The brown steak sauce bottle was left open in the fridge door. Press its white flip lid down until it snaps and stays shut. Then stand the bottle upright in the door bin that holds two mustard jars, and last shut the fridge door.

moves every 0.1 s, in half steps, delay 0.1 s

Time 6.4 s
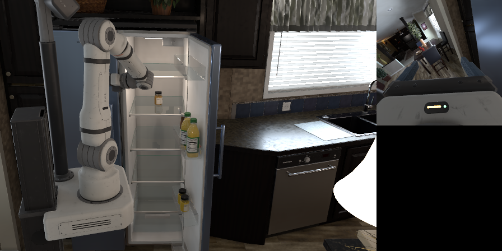C521 R402596626405514527530538587110e429534540

hold
R503502501499502498500
R505504507499506498500
R508508512497512497500
R514510516495518493500
R521514522495524491500
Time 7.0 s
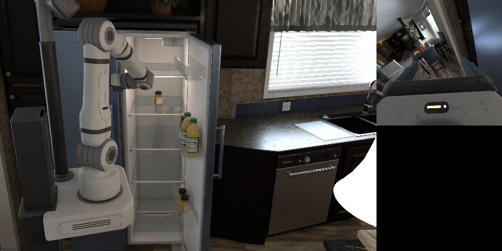C521 R403597628406516530534538586110e429534540

R525520529492530490500
R530524536490534489500
R532526537489536487500
R534526537490538489500
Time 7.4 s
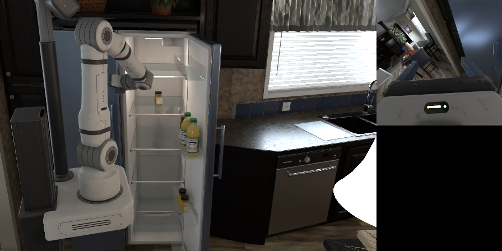C521 R407601633415524546552540576110e427533536

R534528537490538489500
R537528538488536489500
R537526538488536489500
R537528538487536492500
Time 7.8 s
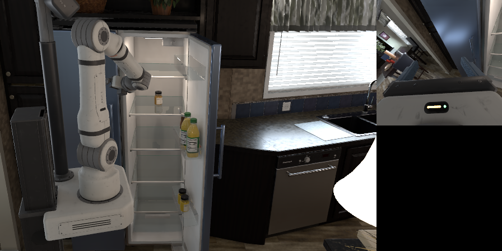C521 R414606640431534564572540557110e426533532

R539528537487538492500
R541530538487538492500
R541530538487536492500
R539530537487536492500
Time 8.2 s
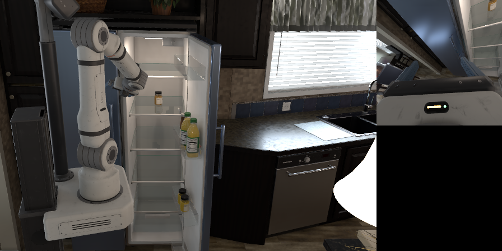C521 R422612648451544575586540533110e425533532

R539530539487536492486
R541530537487538492500
R542530536485538493473
R542530536485536493500
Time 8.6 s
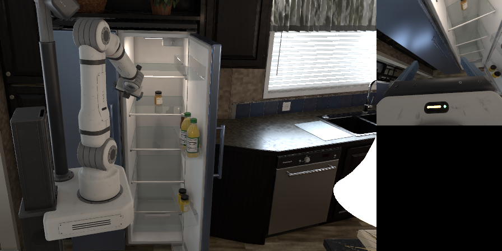C521 R430618656473554580593537507105e426533535

R542528536487536492473
R542530534487536494500
R539528533489538493477
R541528532488538491500
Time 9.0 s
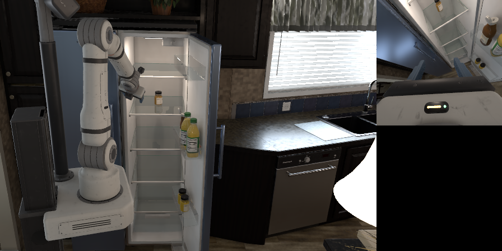C521 R438623662493561579593532483073e427534542

R539528533488538491481
R539526531488538491500
R540526530490538491482
R538526529490536491500
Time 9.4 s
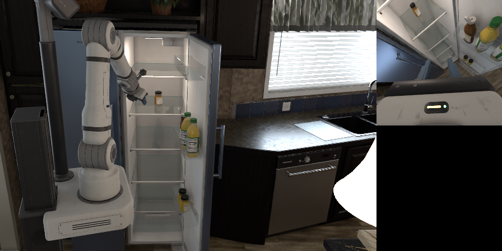C521 R446629668516568572587525457041e427535552

R540526528490536491482
R538524529491538493500
R537524527492538490481
R535524526492538490500
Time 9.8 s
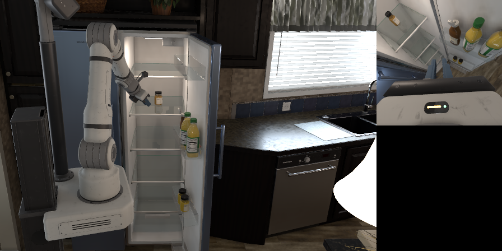C521 R455635675540571558572515433014e427539565

R534524524494536489500
R531520521495534491500
R526516518497528492500
R517512513498520494500
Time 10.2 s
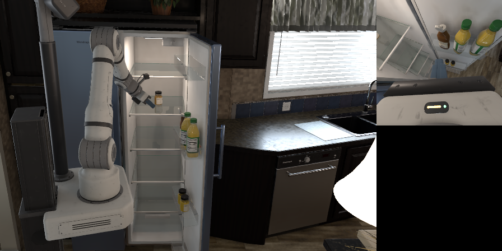C521 R461640680557570543554507416000e426545578

R513508508498514494500
R508504504499510496500
R503502503
hold
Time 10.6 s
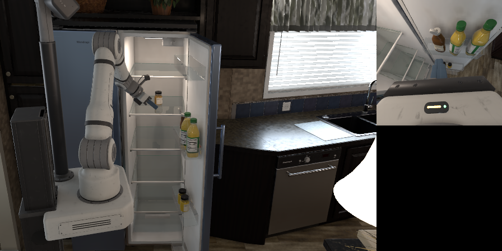C521 R464642682564568535544504410000e426549585

hold
R502500499
R506504506500502500500
R514508516499504498500
R528518530499510496500
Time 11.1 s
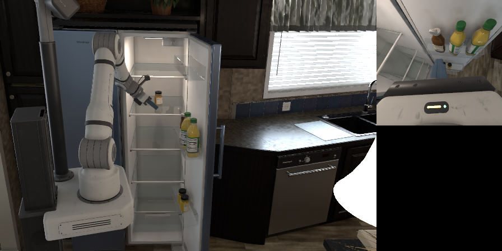C521 R465642682565568534543504410000e426549585

R539530545499514496500
R552538558498520494500
R561542563497522492500
R563536558499520492500
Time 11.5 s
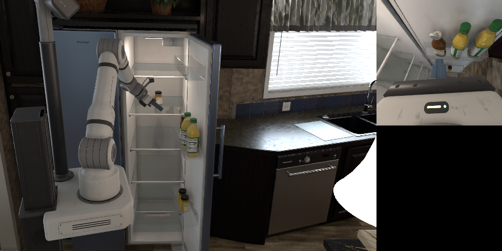C521 R472647690569567527535502406000e428557596

R561526546500516494500
R556508527
R550496514
R542482504
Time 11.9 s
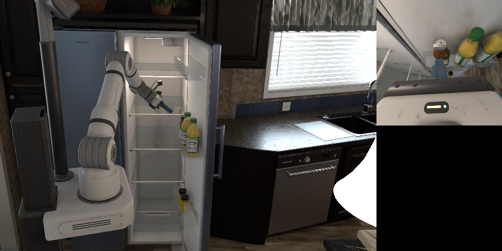C521 R484653700575564518524500403000e432570608

R537476502500500500500
R537476502
R539480503
R541486502
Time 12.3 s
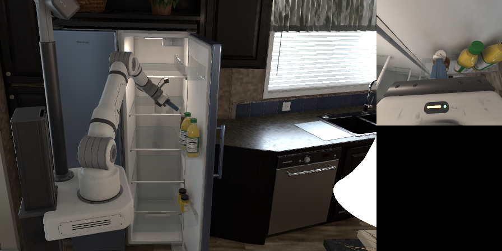C521 R492649701575564518524500403000e436570608

R541492502
R537498502
R529498503
R515500501
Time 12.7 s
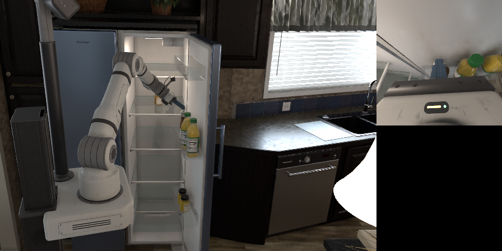C521 R499647701575564518524500403000e440571608

hold
hold
hold
hold
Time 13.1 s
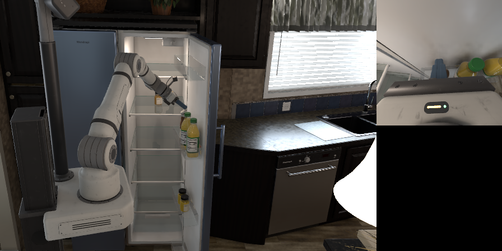C521 R502647701575564518524500403000e441571608

hold
R500504500
R502508499
R502512499
R502512499
R500512500
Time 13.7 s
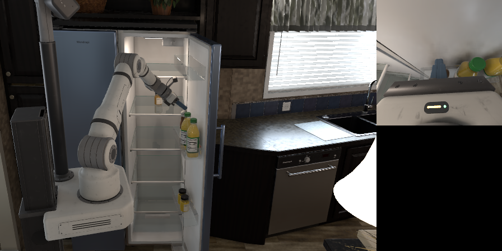C521 R502648701575564518524500403000e441572608

R502512499
R503512501
R503512501
R501514502
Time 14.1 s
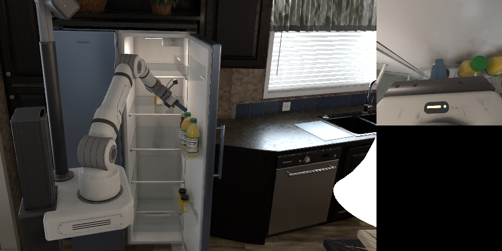C521 R503651701575564518524500403000e441573609

R500518500
R503522501
R504526501
R506532500
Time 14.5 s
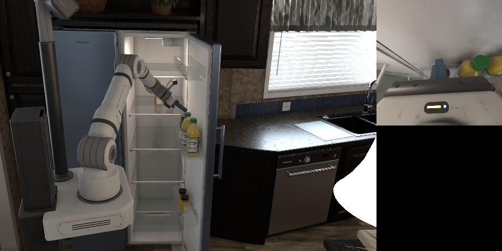C521 R502651702575563519524500403000e441573609

R506536500
R504540501
R506544500
R504548501
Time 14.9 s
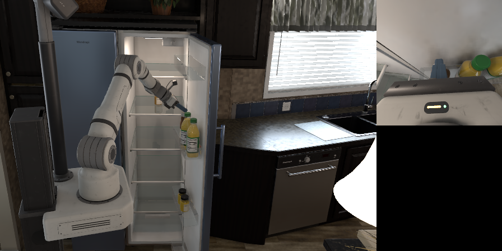C521 R503652702576562519524501403000e441573610

R506552500
R506558500
R506562500
R506568500
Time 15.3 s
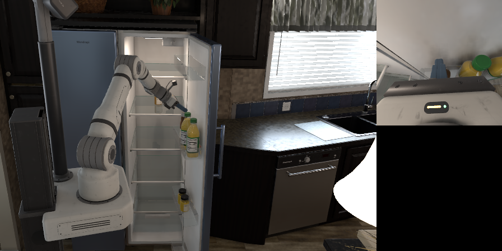C521 R503652702577561520524502403000e441574610

R505506509498500501500
R505508509498500501500
hold
hold
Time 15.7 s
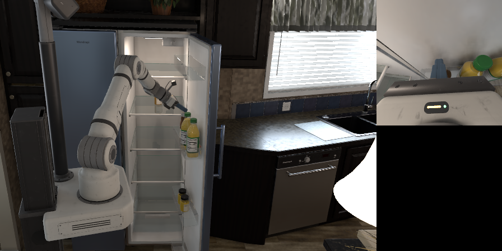C521 R503651703578559520524501403000e441574610

hold
hold
R500502500499500503525
R499494498501500502540
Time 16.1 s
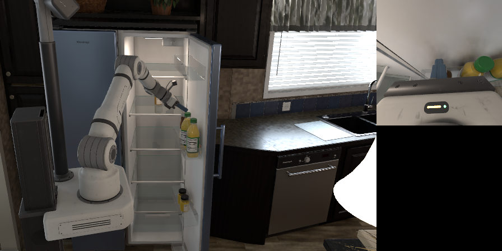C521 R504651703578560520524502403000e441574610

R497494499501500502540
R495494498500500500540
R493498498500500500539
R494500500
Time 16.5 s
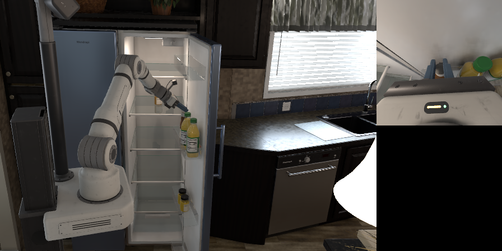C521 R503651703577560520524502403023e441573609

hold
hold
hold
hold
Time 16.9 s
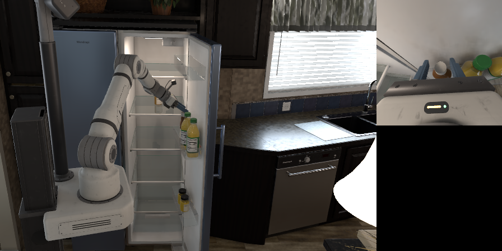C521 R502651703577560520524502403053e441573609

R499508498499500503497
R497518497495502504495
R497524497496502506500
R495524498496500506500
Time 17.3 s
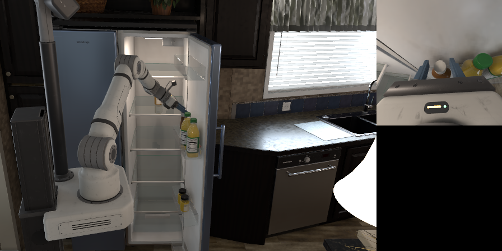C521 R502653702576562519523500403048e441573610

R497514497
R499506498
hold
R500500500500502500495
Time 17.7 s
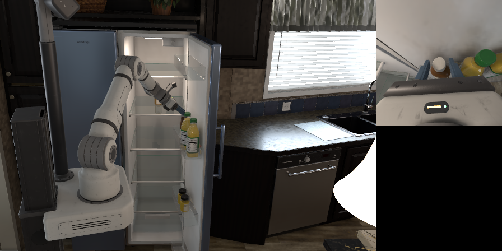C521 R502655702575564518524500403048e441575610

hold
R500500500500500500500
R500500500
R500500500500500500495
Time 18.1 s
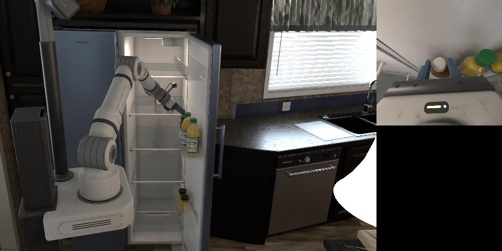C521 R502655702575564518523500403043e441575611

hold
R500500500500500500495
hold
R500500500500500500495
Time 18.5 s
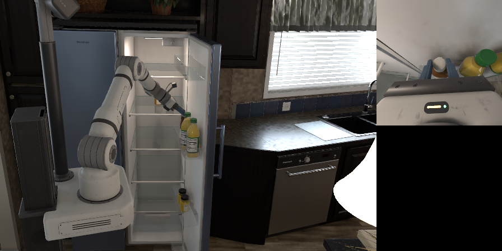C521 R502655702575564518523500403033e441575611

hold
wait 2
R497490499
R495476498499500498500
R488452496501500496500
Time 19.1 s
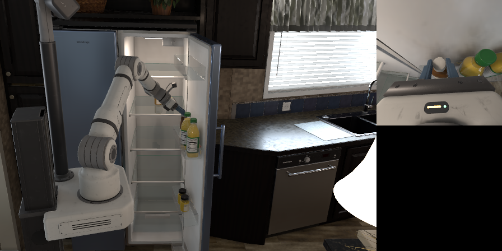C521 R501655702575564518523500403033e441575611

R481430494504500492500
R474414492503500490500
R464410489503500490500
R442426480503500490500
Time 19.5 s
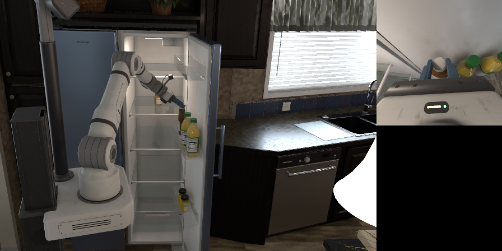C521 R498644701577561518523499403033e438569607

R422452471
R409490458
R411524453499500498500
R436562451497498499500
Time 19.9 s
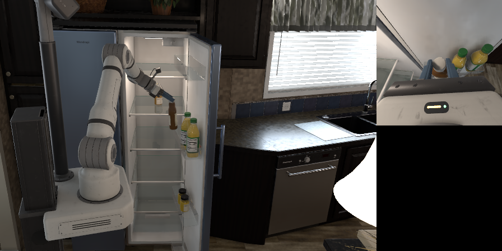C521 R482635695580557519523500403033e431561600

R462586454497498499500
R489602457496498499500
R502606459
R507608461496498499500
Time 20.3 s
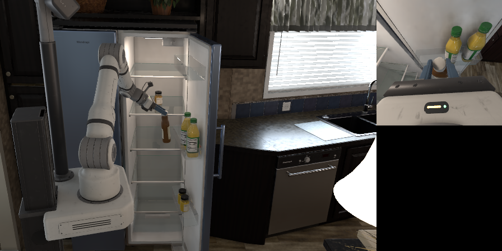C521 R476652686580557519525498403033e427561600

R507608461496498499500
R507606461495498498500
R507606461495498498500
R507606461496498499500
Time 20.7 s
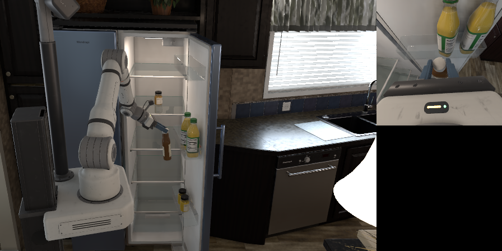C521 R477674678580557519526495404033e428568606

R507606461496498499500
R508606463496498499500
R507608461495498498500
R507606461496498499500
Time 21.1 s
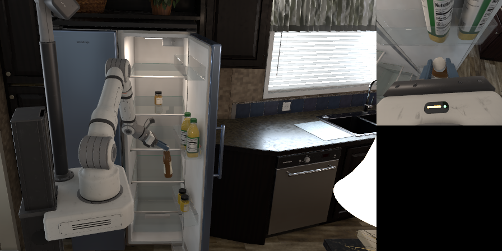C521 R479696671580557519528493404033e429578615

R507606461496498499500
R508604463496498499500
R508604463495498498500
R505590466
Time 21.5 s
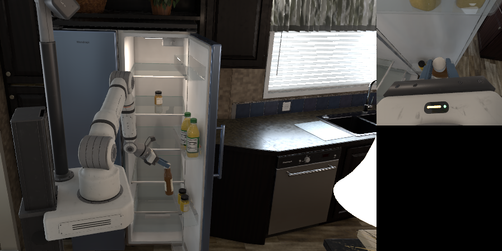C521 R481717663580557519529490405033e431593623

R504574471497498499500
R502550480497498499500
R502532487
hold
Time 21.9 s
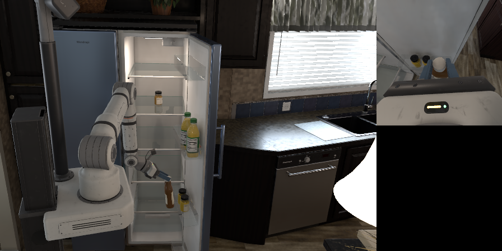C521 R482732658580557519531488406033e433607627

hold
R500496500
hold
hold
R507496502
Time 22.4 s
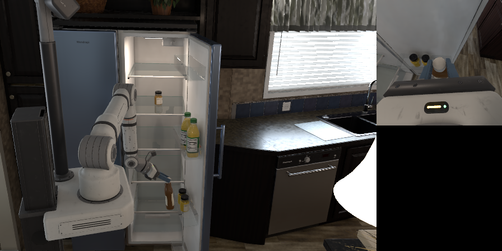C521 R482733658580557519531488406033e433608628

R518498502
R537498504502502499500
R555500506504504501500
R572500511506504500500
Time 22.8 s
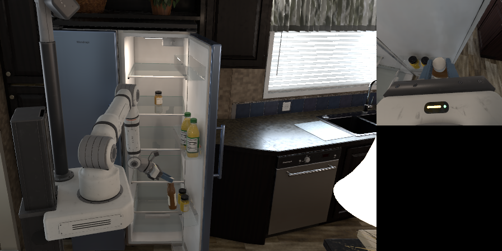C521 R485733659580557519530489405033e436609627

R580504510507504502500
R577518509505504502500
R568532508504506505500
R550550503503504508500
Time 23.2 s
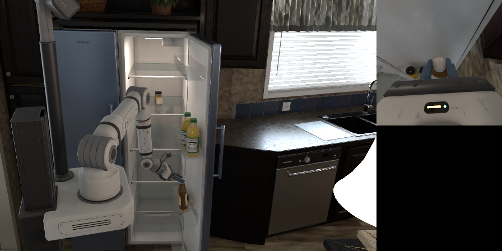C521 R502736661580558519527494404033e448611626

R535560502503502508500
R523564500501502508500
R517558500500502506500
R513542500500502506500
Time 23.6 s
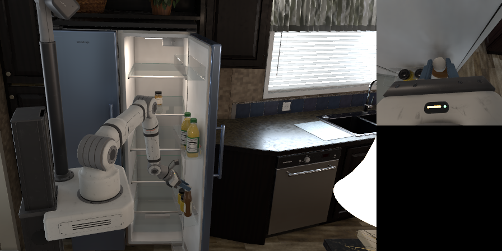C521 R509748662576562518525496403033e455621626

R508526497
R503510501
hold
R498496501
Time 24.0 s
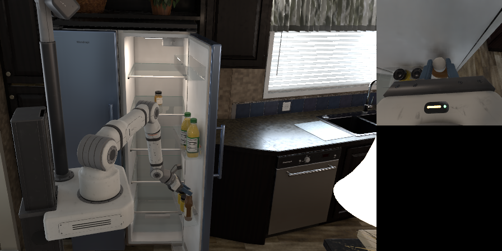C521 R511754662575564517525497403033e458627626

hold
hold
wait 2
R500502500
R500506500
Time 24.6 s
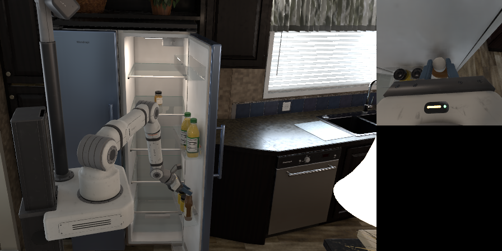C521 R511753662575564517525497403033e458627626

R499510498
R499510498
R497510499
R497510499
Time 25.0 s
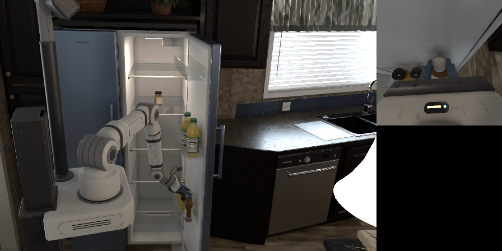C521 R511756662575563517525497403033e458629626

R500498500
R500498500
hold
hold
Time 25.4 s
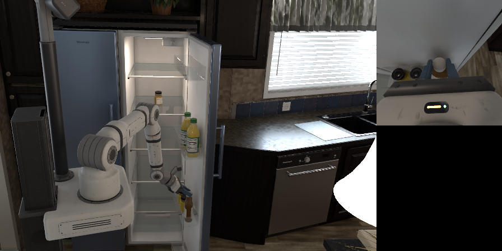C521 R511756662575564517525497403033e458629626

hold
hold
R500500500501500502519
hold
hold
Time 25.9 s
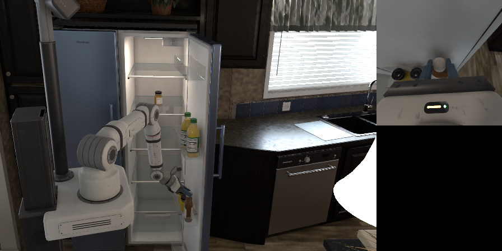C521 R511756662575563517525497403035e458629626

hold
hold
hold
hold
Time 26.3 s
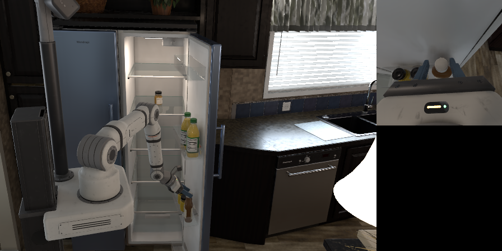C521 R511756662575564518525498403052e458629626

hold
hold
hold
hold
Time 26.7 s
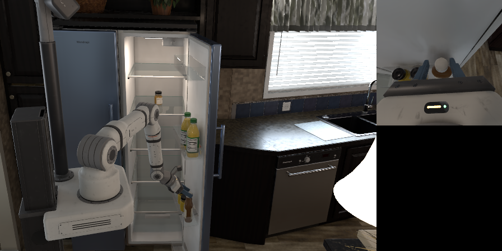C521 R511756662575564518525498403052e458629626

hold
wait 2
R490496497
R476492494497498499500
R455484488496496499500
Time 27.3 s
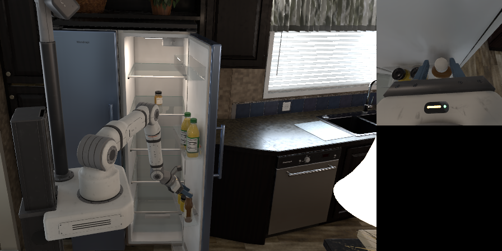C521 R511756662575564517525498403052e458629626

R437476484492494501500
R416468479489494500500
R405460472487492498500
R410448462485490501500
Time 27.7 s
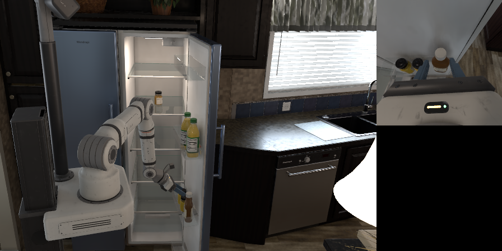C521 R499751658574565517528493404052e450623628

R427434450484490508500
R461424438482494515500
R490418429481496519500
R518416426483500523500
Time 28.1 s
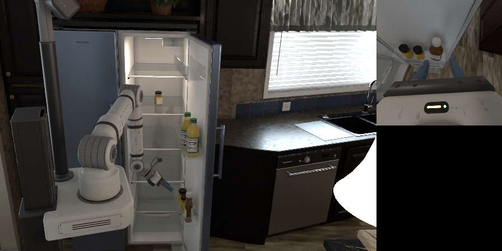C521 R484739649571569515535484408052e440606626

R531414425487500524500
R538414427492502524500
R536416428494502524500
R537416432498502524500
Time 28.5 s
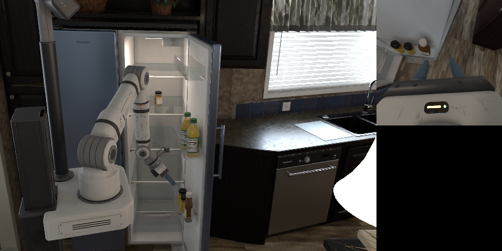C521 R488722635559581508538482409052e449583614

R538416433502502523500
R544414438505500521500
R548412445510498522500
R555412457514494521500
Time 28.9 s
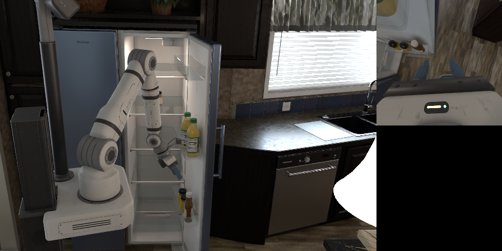C521 R496706621545589509540489409052e458563595

R558416465517492519500
R545438478515492514500
R528462490509494507500
R517480500505494502500
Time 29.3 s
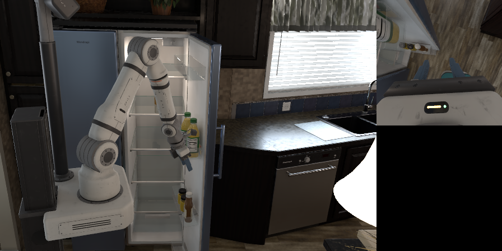C521 R506690614532592520545504411052e462550573

R515482501505494502500
R517482494504496505500
R517480494506496504500
R517480500505496502500
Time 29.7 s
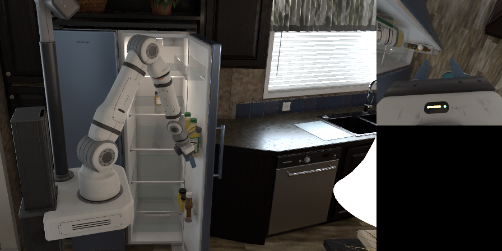C521 R509686614529592525548508413052e462548569

R518480502507494502500
R523474500510492503500
R543456502516482503500
R560440506520474503500
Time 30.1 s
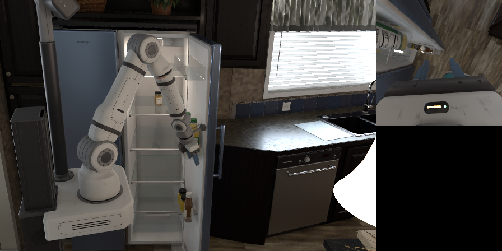C521 R513681614526592530551513415052e463547565

R565436511522468503500
R562442514522466503500
R560448519521464499500
R559452522520464497500
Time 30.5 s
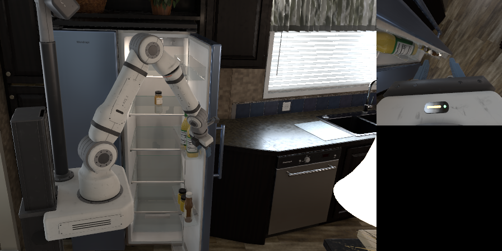C521 R525670616516587547566526430052e467546557

R555456523520466495500
R550458522519466493500
R548458521519464493500
R550460521518464491500
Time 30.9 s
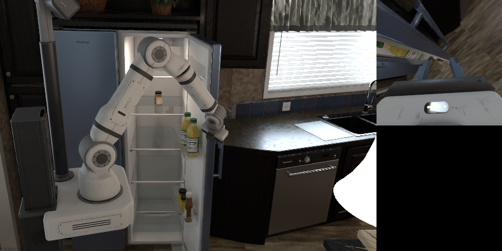C521 R536661620505579561582532452052e474549555

R547462519518466490500
R545462518518466490500
R541462519517466488500
R539464520517466488500
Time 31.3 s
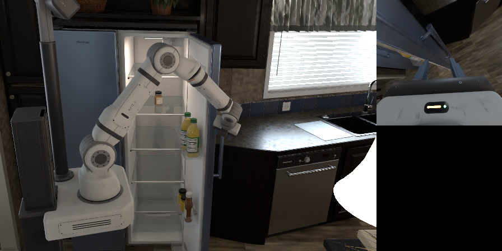C521 R546653624493571570592531477052e482554555

R534468524517466488500
R529468528517466488500
R524470532516466486500
R518472538515466484500
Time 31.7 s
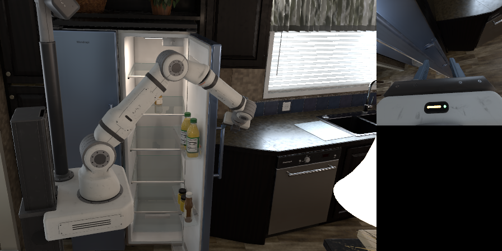C521 R553646629482564575597524503052e489561556

R507474544514466486500
R499476551514466486500
R490478561514464486500
R483482565512466487500
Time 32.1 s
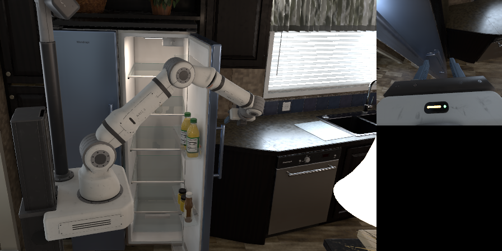C521 R555641637470559575595513528052e495568560

R479486565511470488500
R480488556509476490500
R482492540506484494500
R489496523503492497500
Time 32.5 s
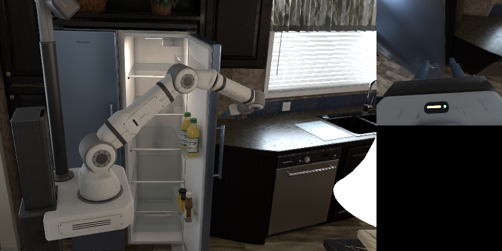C521 R552638650459556572587502549052e497574568

hold
R499498503502498499500
hold
hold
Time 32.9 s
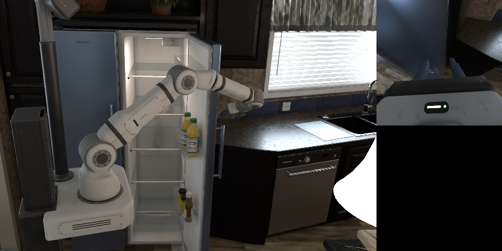C521 R550637653457556571585500552052e497576570

R492500496
R483498493
R472498493
R463498492
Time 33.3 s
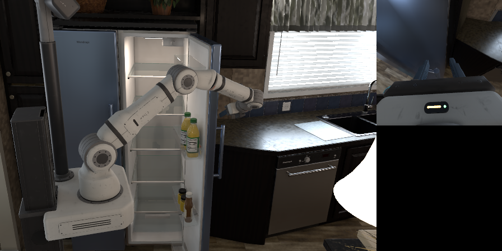C521 R549638652457556571585500552052e497575569

R459500491497500499500
R458500489495502498500
R445500488492502496500
R434498487492502494500
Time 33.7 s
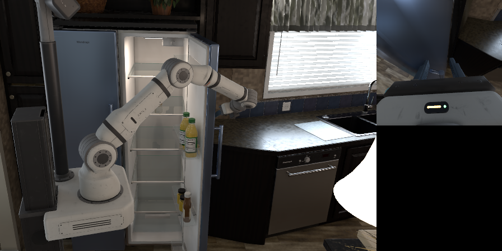C521 R542638650458557570586500552052e491568568

R417498487490500495500
R400498489489502493500
R387498493490502495500
R379498499490502495500
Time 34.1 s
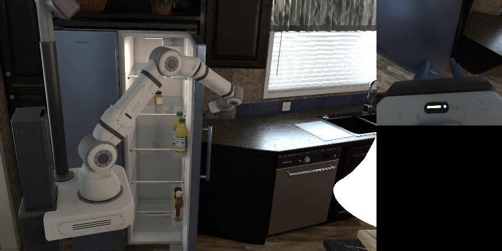C521 R527638648461563567586499550052e480556565

R379498507490502497500
R381500512492502496500
R382500521493502498500
R383500529493502498500
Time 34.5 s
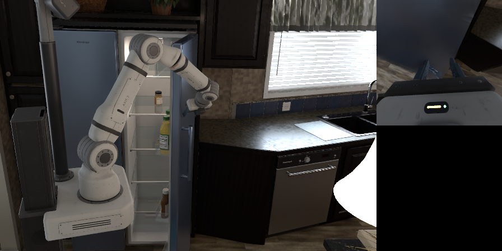C521 R503638649465569564587499549052e463546562

R386498536495504498500
R388498542496504499500
R390498550
R393498557500502500500
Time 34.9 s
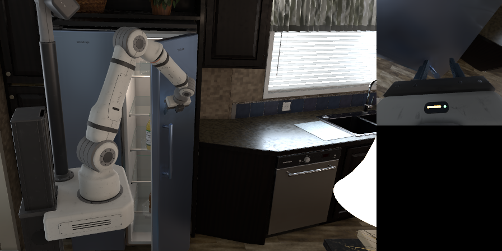C521 R480638655468572562589499546052e450541561

R398498564500502500500
R401498569500502500500
R406500576501502502500
R411500583501504502500
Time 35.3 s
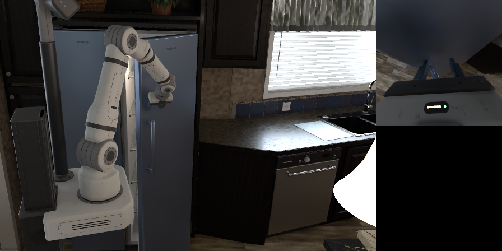C521 R460638668469572562589499545052e443541565

R417500589
R423498593
R430498597500502500500
R437498597500504500500
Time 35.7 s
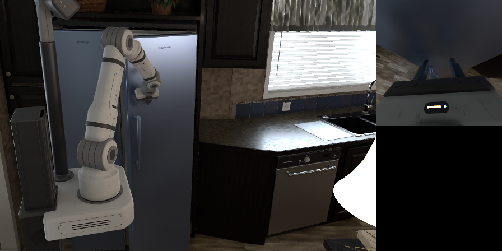C521 R443638685470572562590500543052e438544574

R447498595503504501500
R457500588503504501500
R466500578
R473498567500502500500
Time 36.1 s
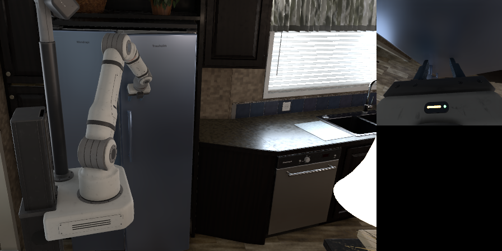C521 R433638701471572563591500542052e435550586

R480498556
R484498550500502500500
R488500543
R492498537
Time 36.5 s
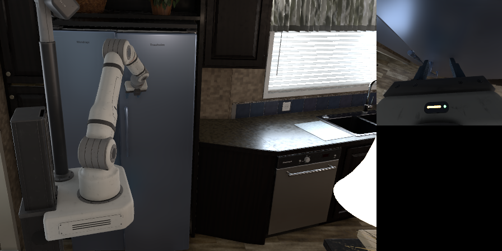C521 R428638716472572563592500540052e433556595

R493500528
R495498521
R498500511
R499498504502502499500
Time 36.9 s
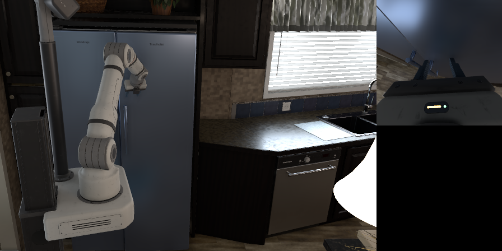C521 R426638722472572563592500540052e433560599

hold
hold
hold
hold
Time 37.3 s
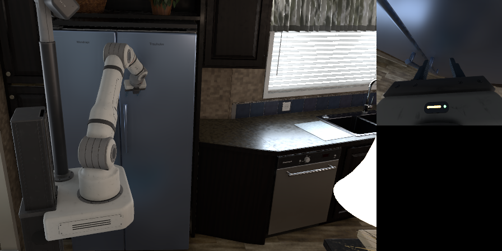C521 R426637723473572564592499539052e432560599

R502496493
R503492484
R506484470
R510476456
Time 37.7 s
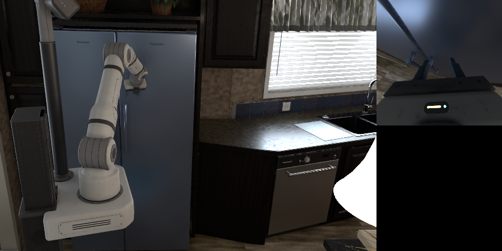C521 R426637721473572564592499539052e432559598

R513468440
R515464429
R514466431
R512472443
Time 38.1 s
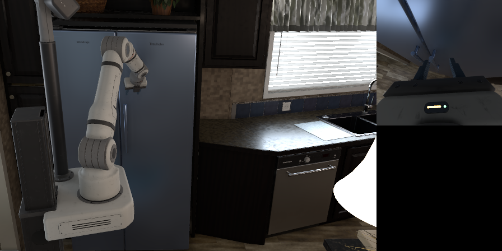C521 R429631711473572564592499539052e433552588

R508482463
R505488477
hold
hold
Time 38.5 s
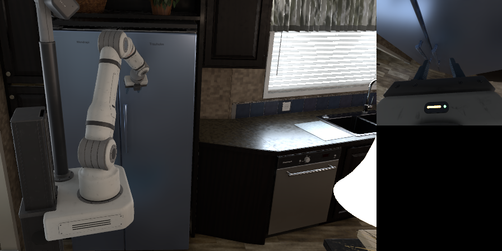C521 R430627702473572564592499539052e433546580

hold
R500500500
hold
hold
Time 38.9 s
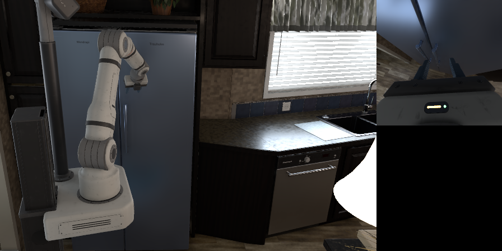C521 R430627701473572564592499539052e433546580

hold
hold
hold
hold
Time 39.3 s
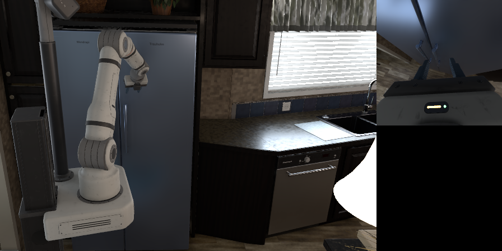C521 R430627701473572564592499539052e433546580

hold
hold
hold
hold
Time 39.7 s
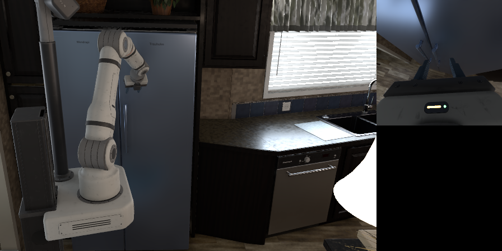C521 R430627701473572564592499539052e433546580

hold
hold
hold
hold
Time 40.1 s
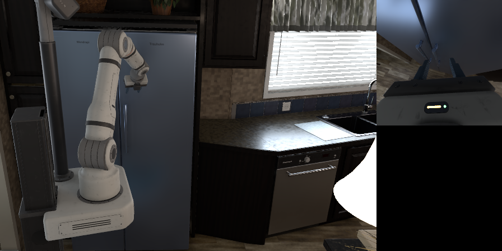C521 R430627701473572564592499539052e433546580

hold
hold
hold
hold
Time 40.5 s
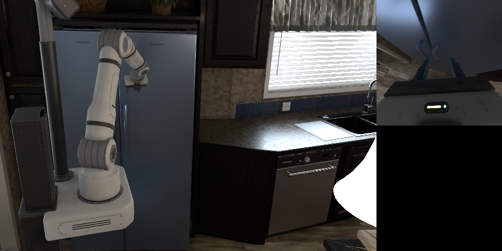C521 R430627701473572564592499539052e433546580

done
